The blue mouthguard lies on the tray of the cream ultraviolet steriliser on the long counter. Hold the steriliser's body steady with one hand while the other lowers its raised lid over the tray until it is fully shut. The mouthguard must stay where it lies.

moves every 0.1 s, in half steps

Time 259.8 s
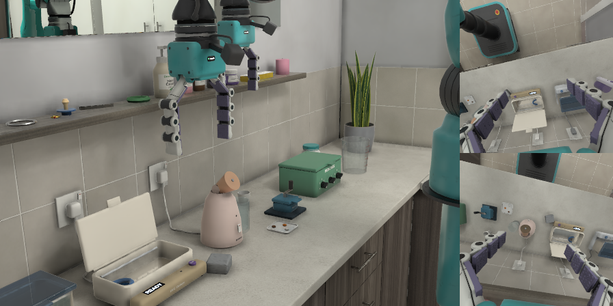C514 R502537547500600500442500419116e606450533 L485544451500600500442500419116e582439454

R504496501500500500460 L504496501500500500460
R503504496500498502460 L499498508500500502460
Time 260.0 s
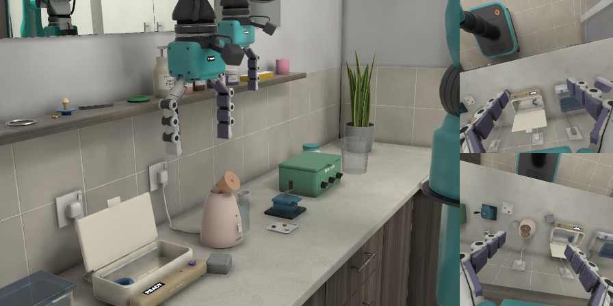C514 R502537547500600500442500419116e606450533 L485544451500600500442500419116e582439454

R501518492499492504460 L490502521502500502460
R497542483501484508500 L476510545505500507500
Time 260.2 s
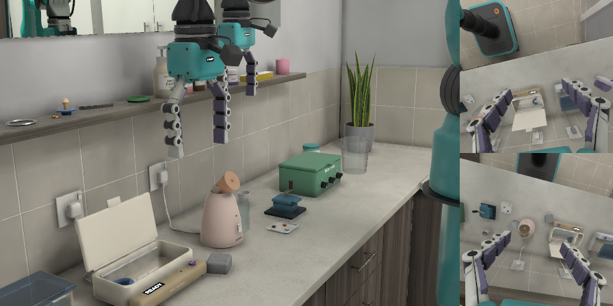C514 R502539547499600500444499417092e606450533 L484545453499600500442500419091e581439454

R494566477502476511460 L460518570507500509460
R489586468504470515460 L446524590508500512481
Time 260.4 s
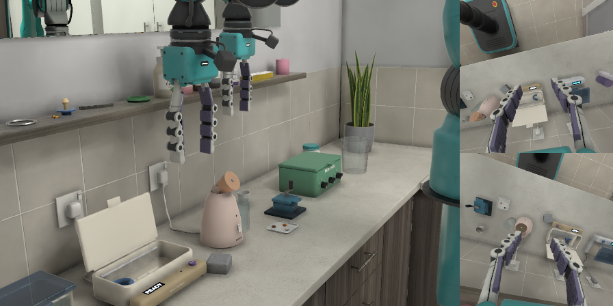C514 R501543545496600500449498414064e605450533 L481546457497600502442500419064e579440455

R488598464503464517460 L438528603510500514500
R484604461501462518460 L433530609512500514500
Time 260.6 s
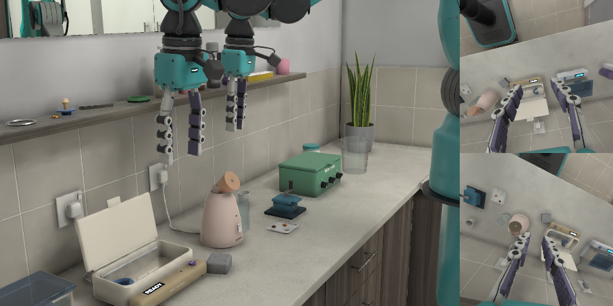C514 R500554541490600501460497408019e604451532 L474550468493600505442500419062e575441456

R482606463501462518473 L433532611512500516500
R480606462501462518500 L433534611512500516500
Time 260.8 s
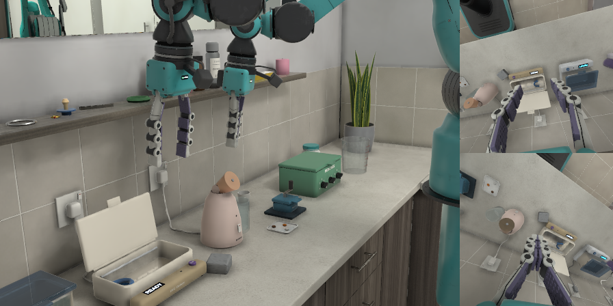C514 R498564538485599499471495404000e601452531 L468553478488599508442500419062e570442458

R480606464503462519500 L433536609512500516500
R477606466503460519500 L433538609512500516500
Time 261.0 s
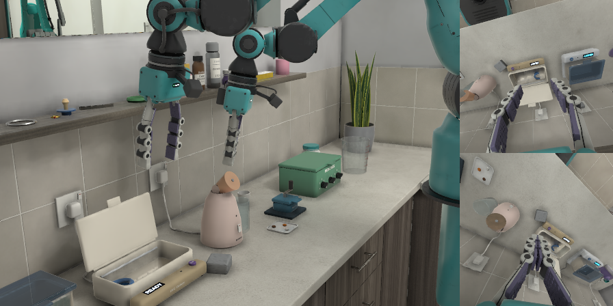C514 R496573535479598498483495402000e597455531 L462556487484598511442500419062e564445461

R477606468503462519500 L434542607512500516500
R473606467501462518500 L434544607512500516500
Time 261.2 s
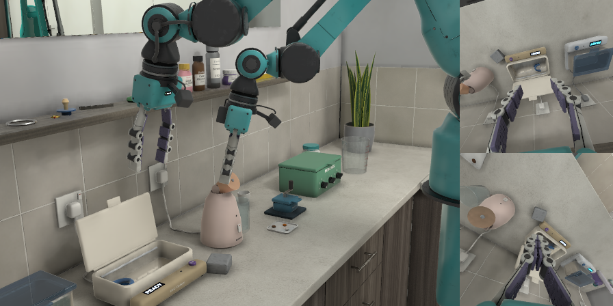C514 R493583532474597496495495400000e592459530 L456560496480597514442500419062e559447464

R470606471501462518500 L434548605512500516500
R468604472503462519500 L435552601512500516500
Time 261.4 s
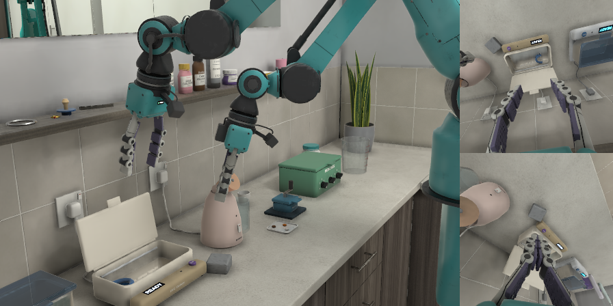C514 R490593529469595493507495400000e586465530 L450565505475595517442500419062e553451468

R468602474503462519500 L436558595512498516500
R467594476503464517500 L442562582512500514500
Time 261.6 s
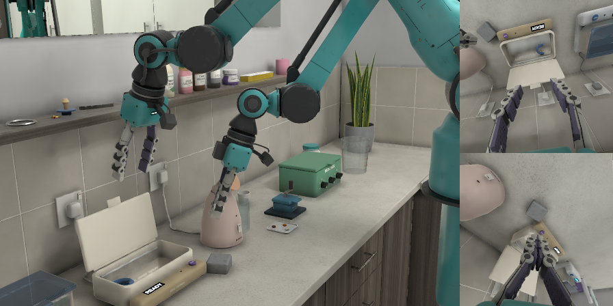C514 R487602527465593491518497402000e581471530 L445570513471594520442500418062e548455471

R471584481502468514500 L448562566510500512500
R476566486500474510500 L462554548509500510500
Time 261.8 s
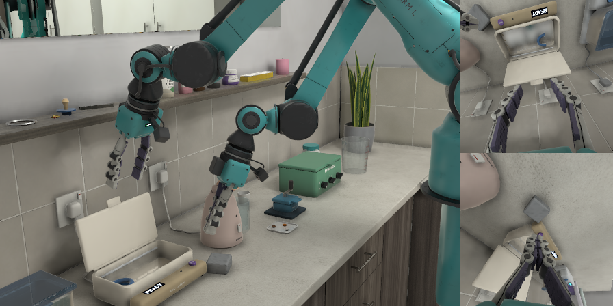C514 R484610525462592488528499404000e576478530 L440576519468592523442500418062e543460474

R483546491501482508500 L475540530505500509500
R490524496 L487524516503500507500
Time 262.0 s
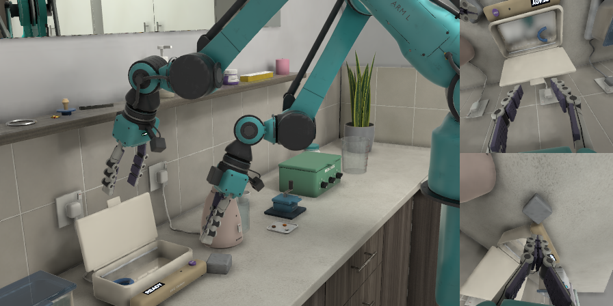C514 R482614524461591486533500406000e573483530 L438580522466591524442500418062e539464476

hold
R502500500
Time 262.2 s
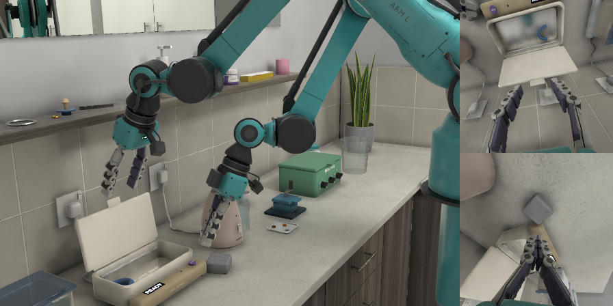C514 R482615524460591486533500406000e572484530 L437581522465591524442500418062e538465477

hold
hold
R502496500500498500500
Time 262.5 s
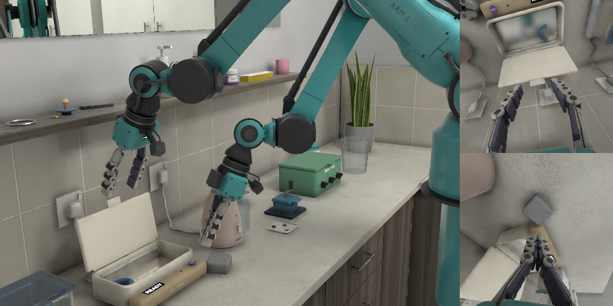C514 R482615524460591486533500406000e572484530 L437581522465591524442500418062e538465477

hold
L504494501
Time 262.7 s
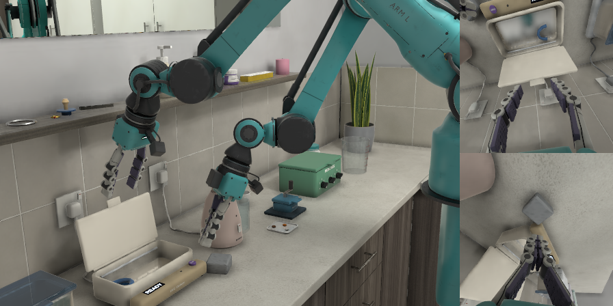C514 R482615524460591486534500406000e572484530 L437581522465591524442500418062e538465477

L506492501
hold
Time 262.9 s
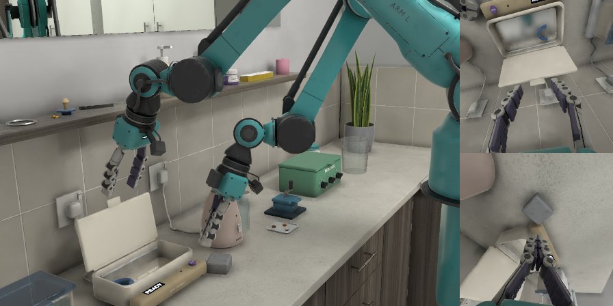C514 R482615524460591486534500406000e572484530 L437581522465591524442500418062e539465477

L504492501
hold
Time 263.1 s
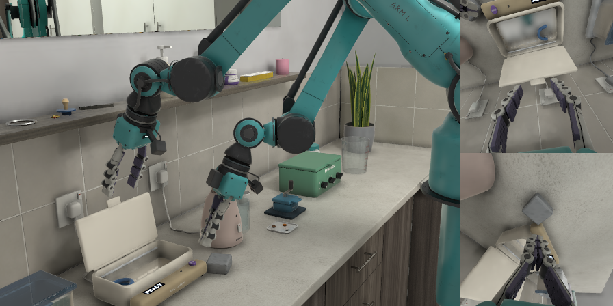C514 R482615524460591486534500406000e572484530 L438580522465591524442500418062e539465477

hold
hold
R502506500 L500504502
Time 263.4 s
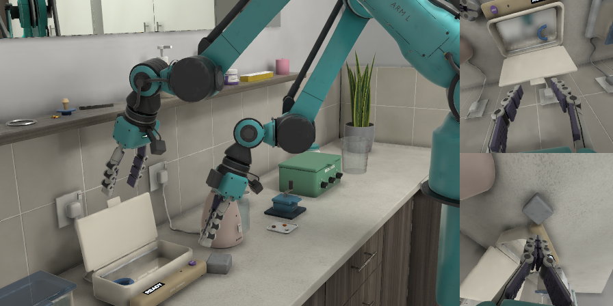C514 R482615524460591486534500406000e572484530 L437580522465591524442500418062e539465477

R500516500 L495512503
R496528499 L491522505
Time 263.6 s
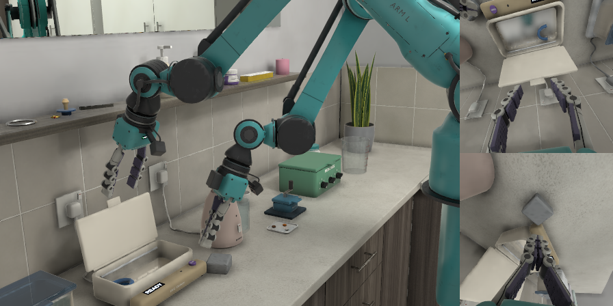C514 R482616524460591486534500406000e571485530 L437581522465591524442500418062e538465477

R492532499 L487526506
R492530499 L489526506
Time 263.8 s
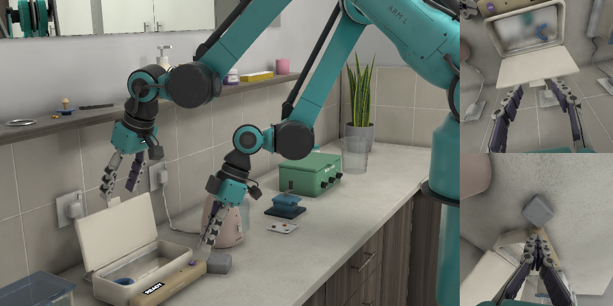C514 R481619524460591486534500406000e570488530 L436584523465591524442500418062e536467478

R492526497 L491522507
R494518497500502502500 L495516505
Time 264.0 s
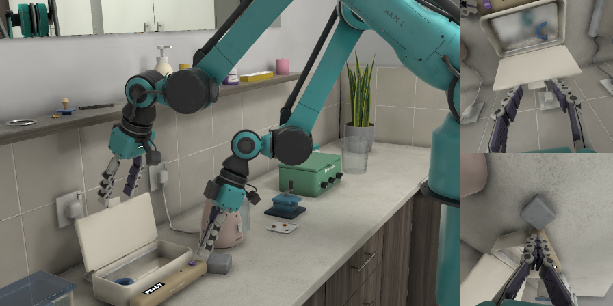C514 R481621524460591486534500406000e569490530 L435586523465591524442500418062e535469478

R496512497 L497510504
hold
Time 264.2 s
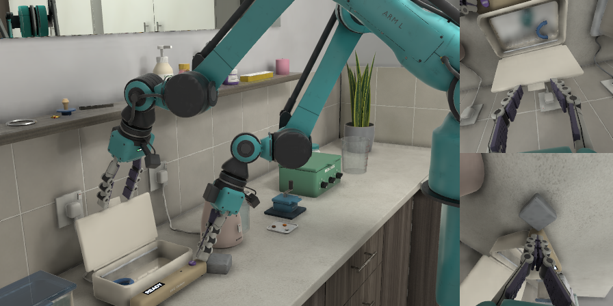C514 R480623524460590486534500406000e568492530 L434588524465591524442500418062e534471479

R498506500500500500500
hold
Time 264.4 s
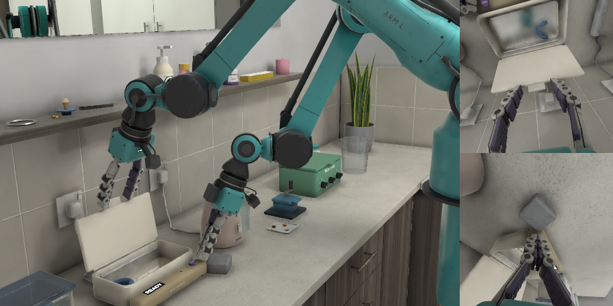C514 R480623524460590486533500406000e568492530 L434588524465591524442500418062e534471479

L502498502500500500471
hold
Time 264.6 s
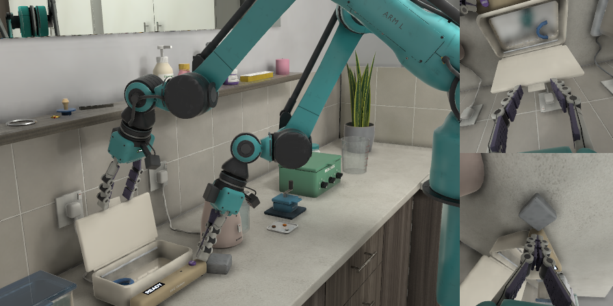C514 R480623524460591486534500406000e568492530 L434588524465591524442500418062e534471479

hold
L502496500
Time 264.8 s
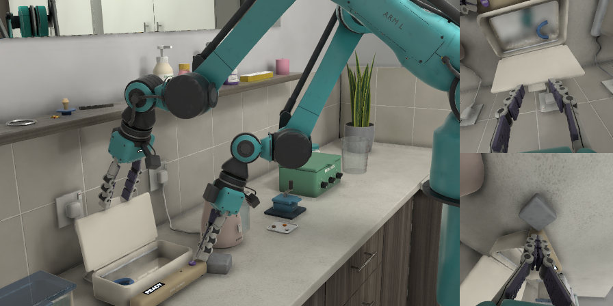C514 R480623524460591486534500406000e568492530 L434588524465591524442500418054e534471479

hold
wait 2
L500496500500500500494
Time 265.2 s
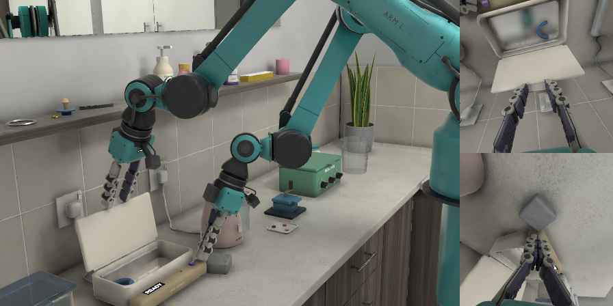C514 R480623524460591486534500406000e568492530 L434588524465591524442500418038e534471479

hold
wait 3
L509494495
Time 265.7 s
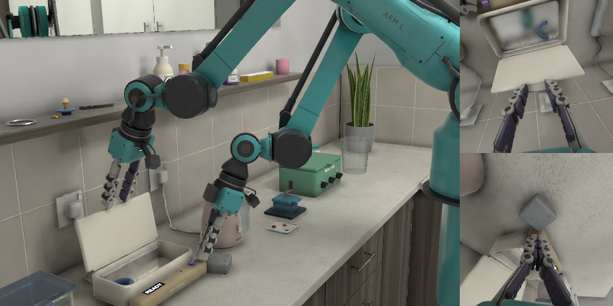C514 R480623524460591486534500406000e568492530 L434588524465591524442500418037e533471479

L518494489
L532492479500500498500
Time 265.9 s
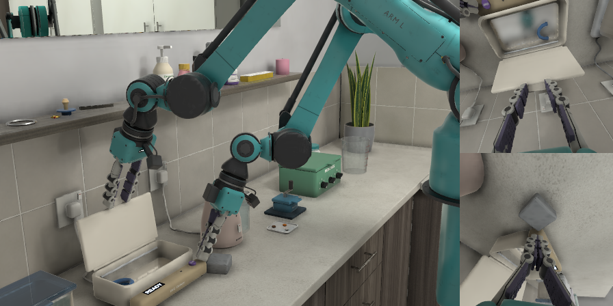C514 R480623524460591486534500406000e568492530 L436588523465590525442500418038e534470479

L541494470
L553498464497498495500
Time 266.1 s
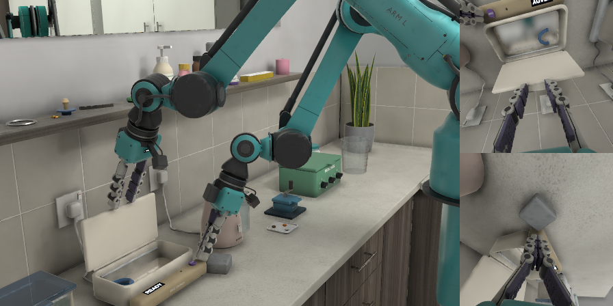C514 R480623524460591486534500406000e568492530 L439587520466591525442500419038e535468477

L559504459
L564514456497498495500
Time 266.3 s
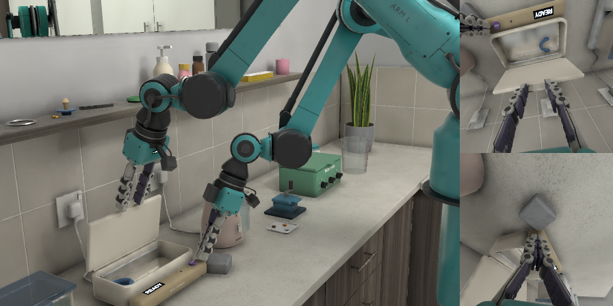C514 R480623524460591486534500406000e568492530 L444588517467591524442500418038e537466476

L564524454497500495500
L562534456
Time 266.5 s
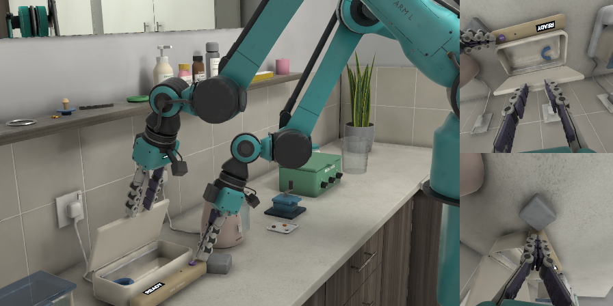C514 R480623524460591486534500406000e568492530 L449590514467591524442501418038e539464475

L559544459494500497500
L553552464494498497500
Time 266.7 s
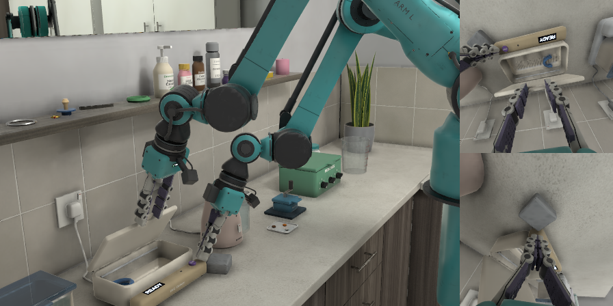C514 R480623524460591486534500406000e568492530 L455594509468592523442500419038e538464474

L546558467495498495500
L539562474
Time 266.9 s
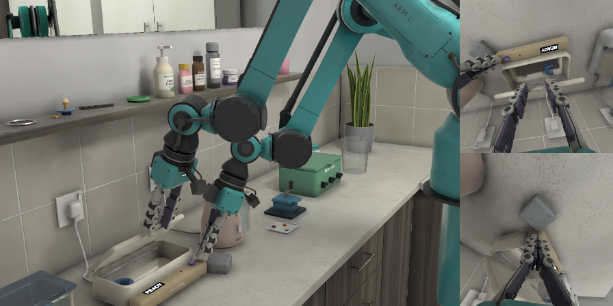C514 R480623524460591486534500406000e568492530 L459599506469593522442500418038e537465474

L530562479497500495500
L523558484
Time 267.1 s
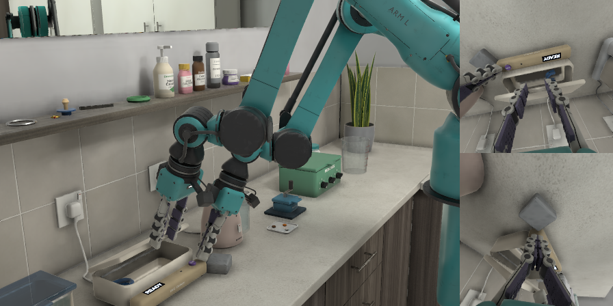C514 R480623524460591486534500406000e568492530 L462605504470593522442501418038e534468474

L516554488496500497500
L509546493496498497500
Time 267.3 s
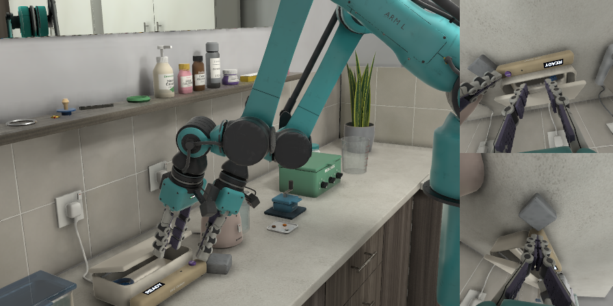C514 R480623524460591486534500406000e568492530 L463610503471593521442501419038e532471474

L507540497
L502530498
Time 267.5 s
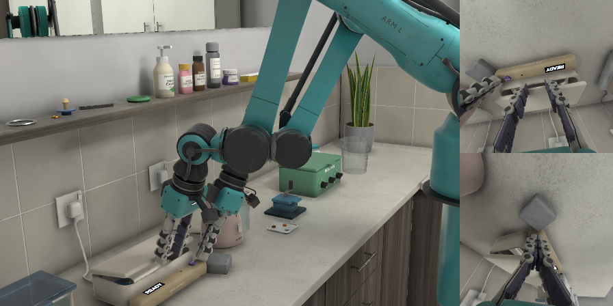C514 R480623524460591486534500406000e568492530 L464613503472594521442501418038e530474475

L500522500
L500514500498500500500
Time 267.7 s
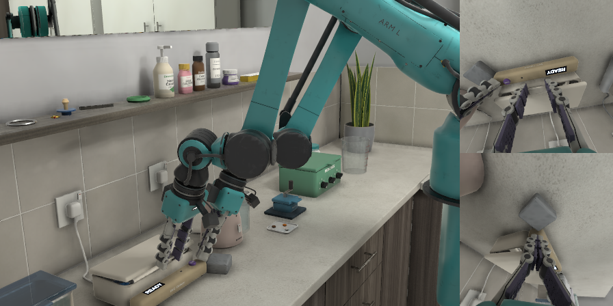C514 R480623524460591486534500406000e568492530 L464615503472594521442501418038e529476475

L498510502
L498506502
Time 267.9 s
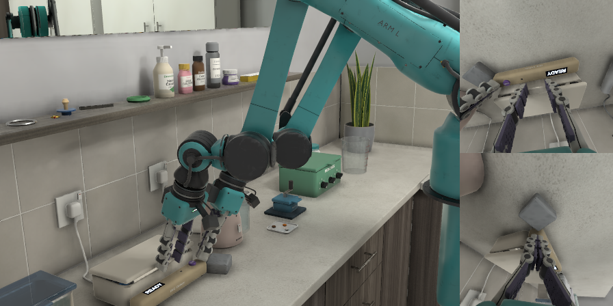C514 R480623524460591486534500406000e568492530 L464616503472594520442501418038e528477476

L498504502
L498502502
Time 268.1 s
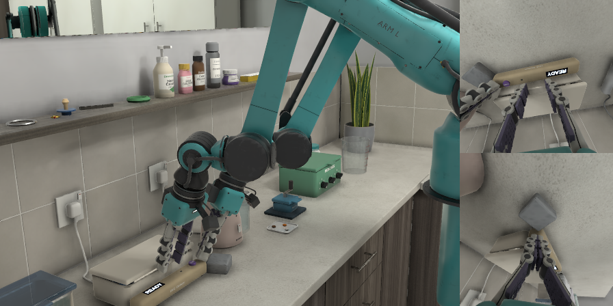C514 R480623524460591486534500406000e568492530 L464616503472594520442501418038e528477476

L498502502
L498502502
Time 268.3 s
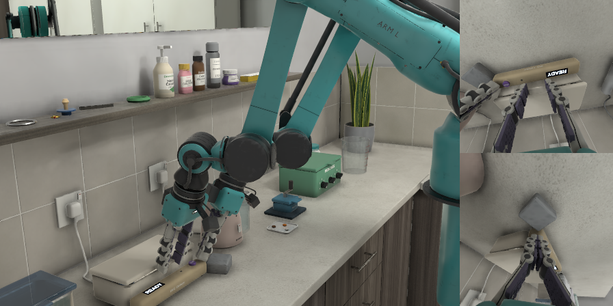C514 R480623524460591486534500406000e568492530 L464617503472594520442501418038e528477476

L498502502
L498502502
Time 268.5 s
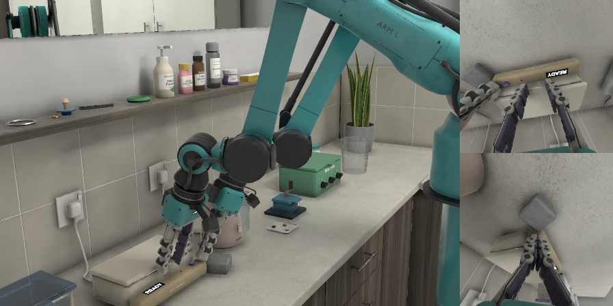C514 R480623524460591486534500406000e568492530 L464617503472594520442501418038e527478476

L498502502
L498502502
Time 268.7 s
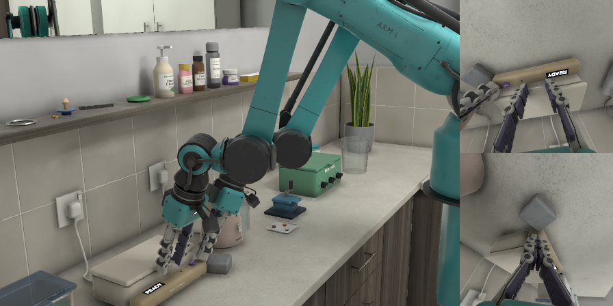C514 R480623524460591486534500406000e568492530 L464617503472594520442501418038e527478476

L498502502
hold
L498502502
L498504502
hold
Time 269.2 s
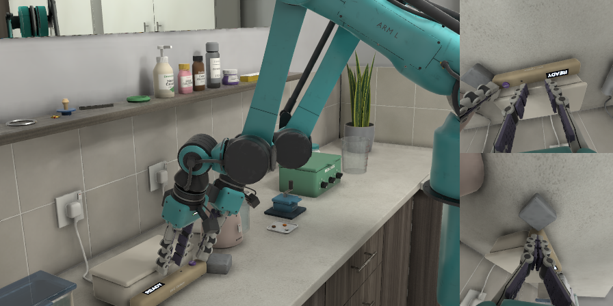C514 R480623524460591486534500406000e568492530 L464617503472594520442501418038e527478476

hold
L500498500500500500500
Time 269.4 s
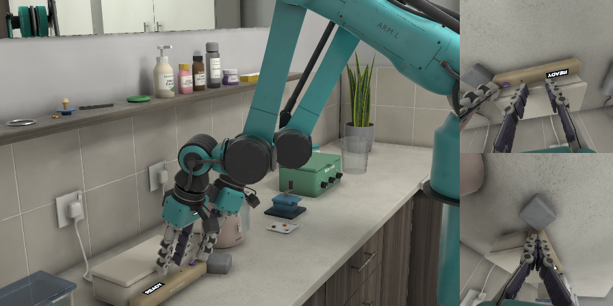C514 R480623524460590486534500406000e568492530 L464617503472594520442501418038e527478476

hold
hold
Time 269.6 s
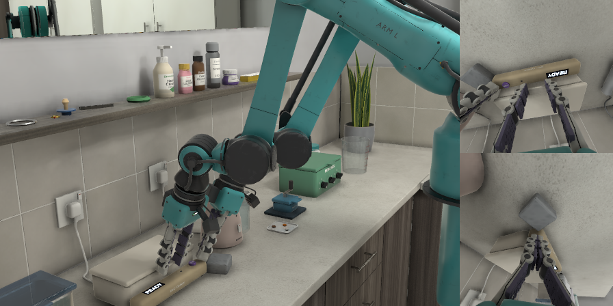C514 R480623524460591486534500406000e568492530 L464617503472594520442501418038e527478476

hold
L502496500
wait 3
L502496500500500500518
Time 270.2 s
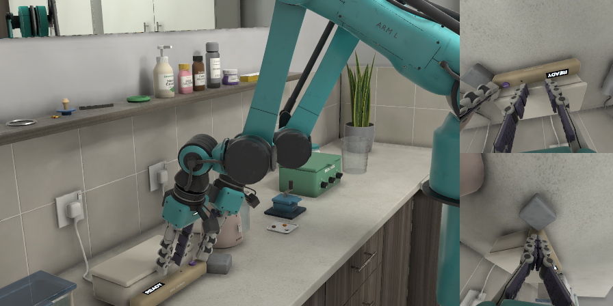C514 R480623524460591486534500406000e568492530 L464617503472594520442501418037e527478476

hold
hold
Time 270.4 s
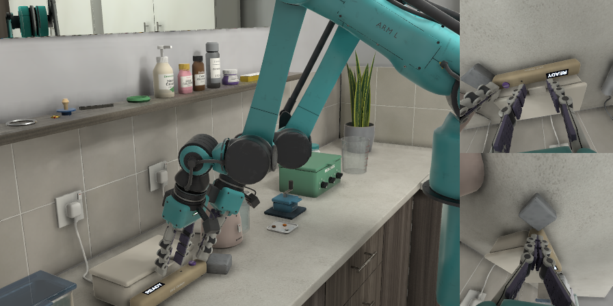C514 R480623524460591486534500406000e568492530 L465617502472594520442501418053e527478476

hold
L500498502
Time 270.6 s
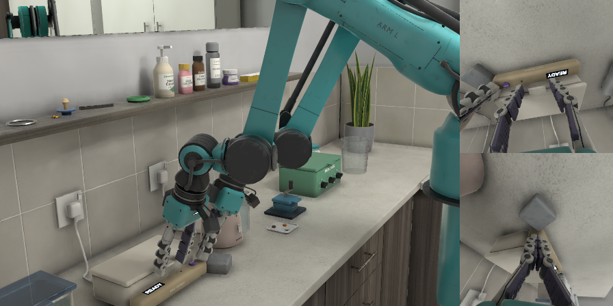C514 R480623524460591486534500406000e568492530 L465617502472594520442501418056e527478476

R500498500 L500494502
R504488501 L500488500
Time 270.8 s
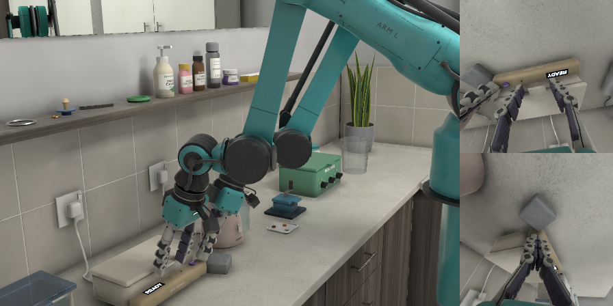C514 R480623524460591486534500406000e568492530 L464617502472594520442501418056e527478476

R508470503 L502470498498500500500
R517446507500500500540 L509448495
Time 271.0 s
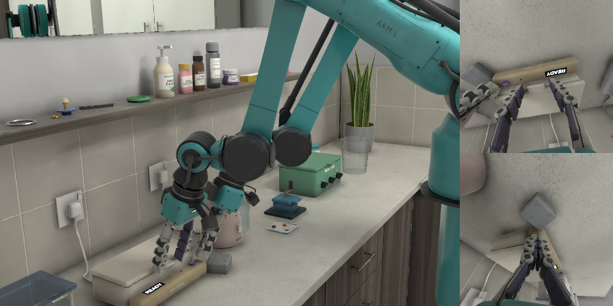C514 R480621524460591486534500406000e569490530 L464615502472594520442500418056e528477475

R524426512500500500540 L515426492
R528416515500500500540 L518414491
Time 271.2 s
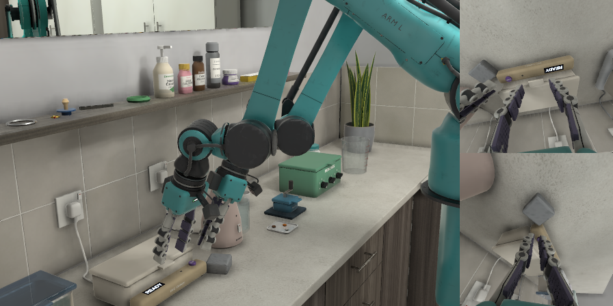C514 R482614525460591486534500406023e571485531 L465608502472594520442500418056e532472475

R528414515500500502540 L518412489
R528416515500500502520 L518416491
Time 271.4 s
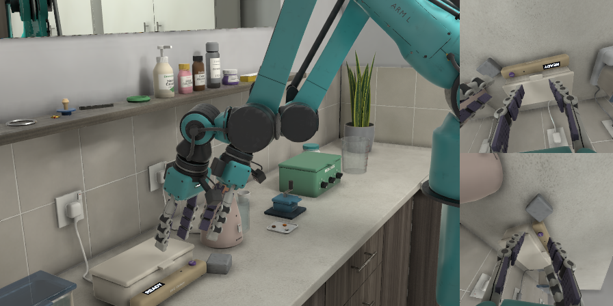C514 R485607526460591486534500406054e575479531 L467601501473594520442500418056e536466473

R524428512 L516428490
R520444511500500500500 L511444494
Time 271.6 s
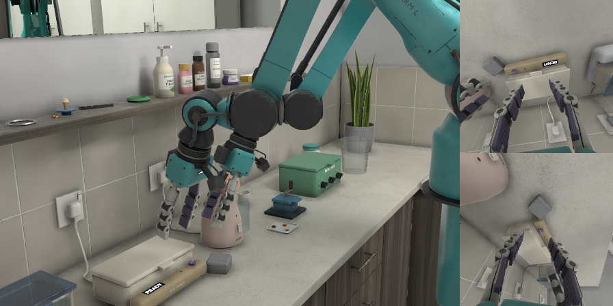C514 R486602527460590486534500406055e579473532 L468596500473594520442500418056e541460471

R513466506 L507464495
R508482503 L504480499
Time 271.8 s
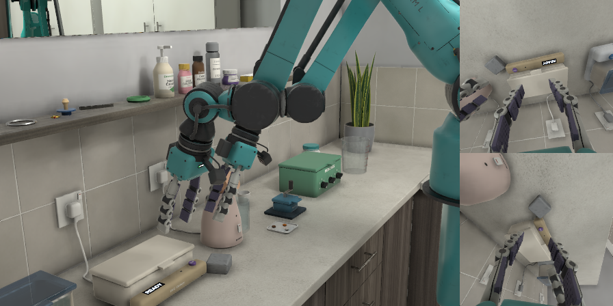C514 R488598528460591486534500406055e581470532 L468592499472594520442500418056e544458470

hold
hold
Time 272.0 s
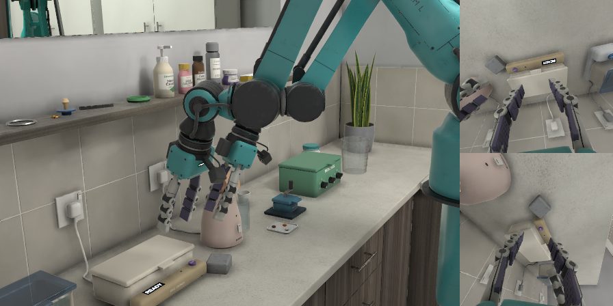C514 R488598528460591486534500406055e582470532 L469592499472594520442500418056e545457470

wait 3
R504494501
hold
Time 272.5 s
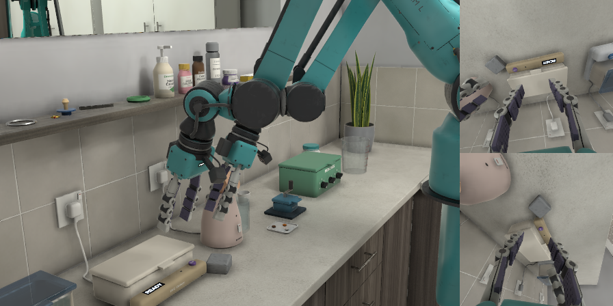C514 R488598528460591486534500406055e582470532 L469592500472594520442500418056e545457470

hold
hold
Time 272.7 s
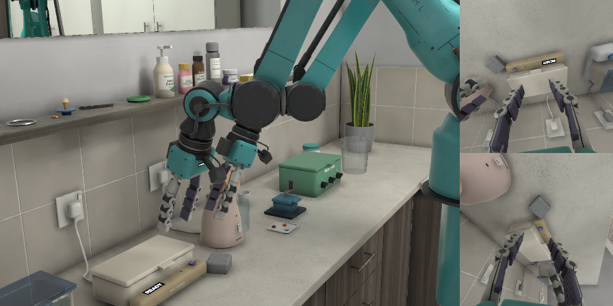C514 R488598528460591486534500406055e582470532 L469592499472594520442500418056e545457470

hold
hold
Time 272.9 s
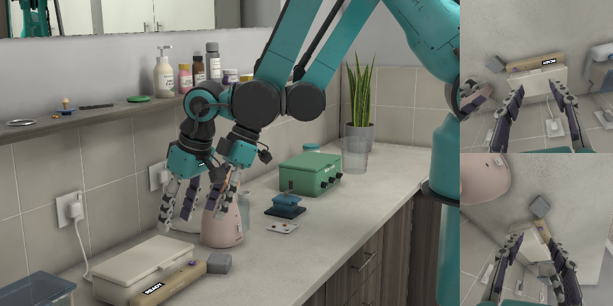C514 R488598528460591486534500406055e582470532 L469592499472594520442500418056e545457470

hold
hold
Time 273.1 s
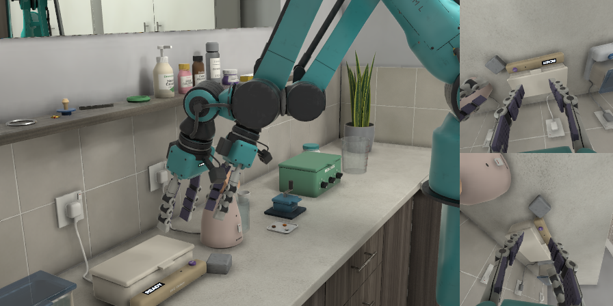C514 R488598528460591486534500406055e582470532 L469592499472594520442500418056e545457470

hold
hold
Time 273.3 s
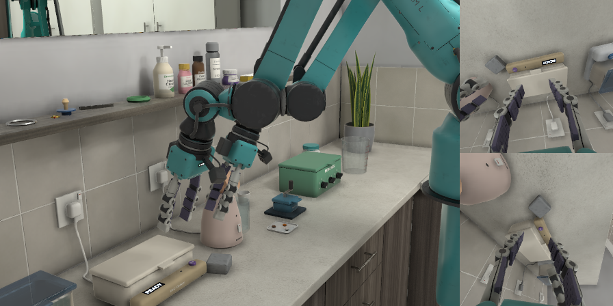C514 R488598528460591486534500406055e582470532 L469592499472594520442500418056e545457470

done
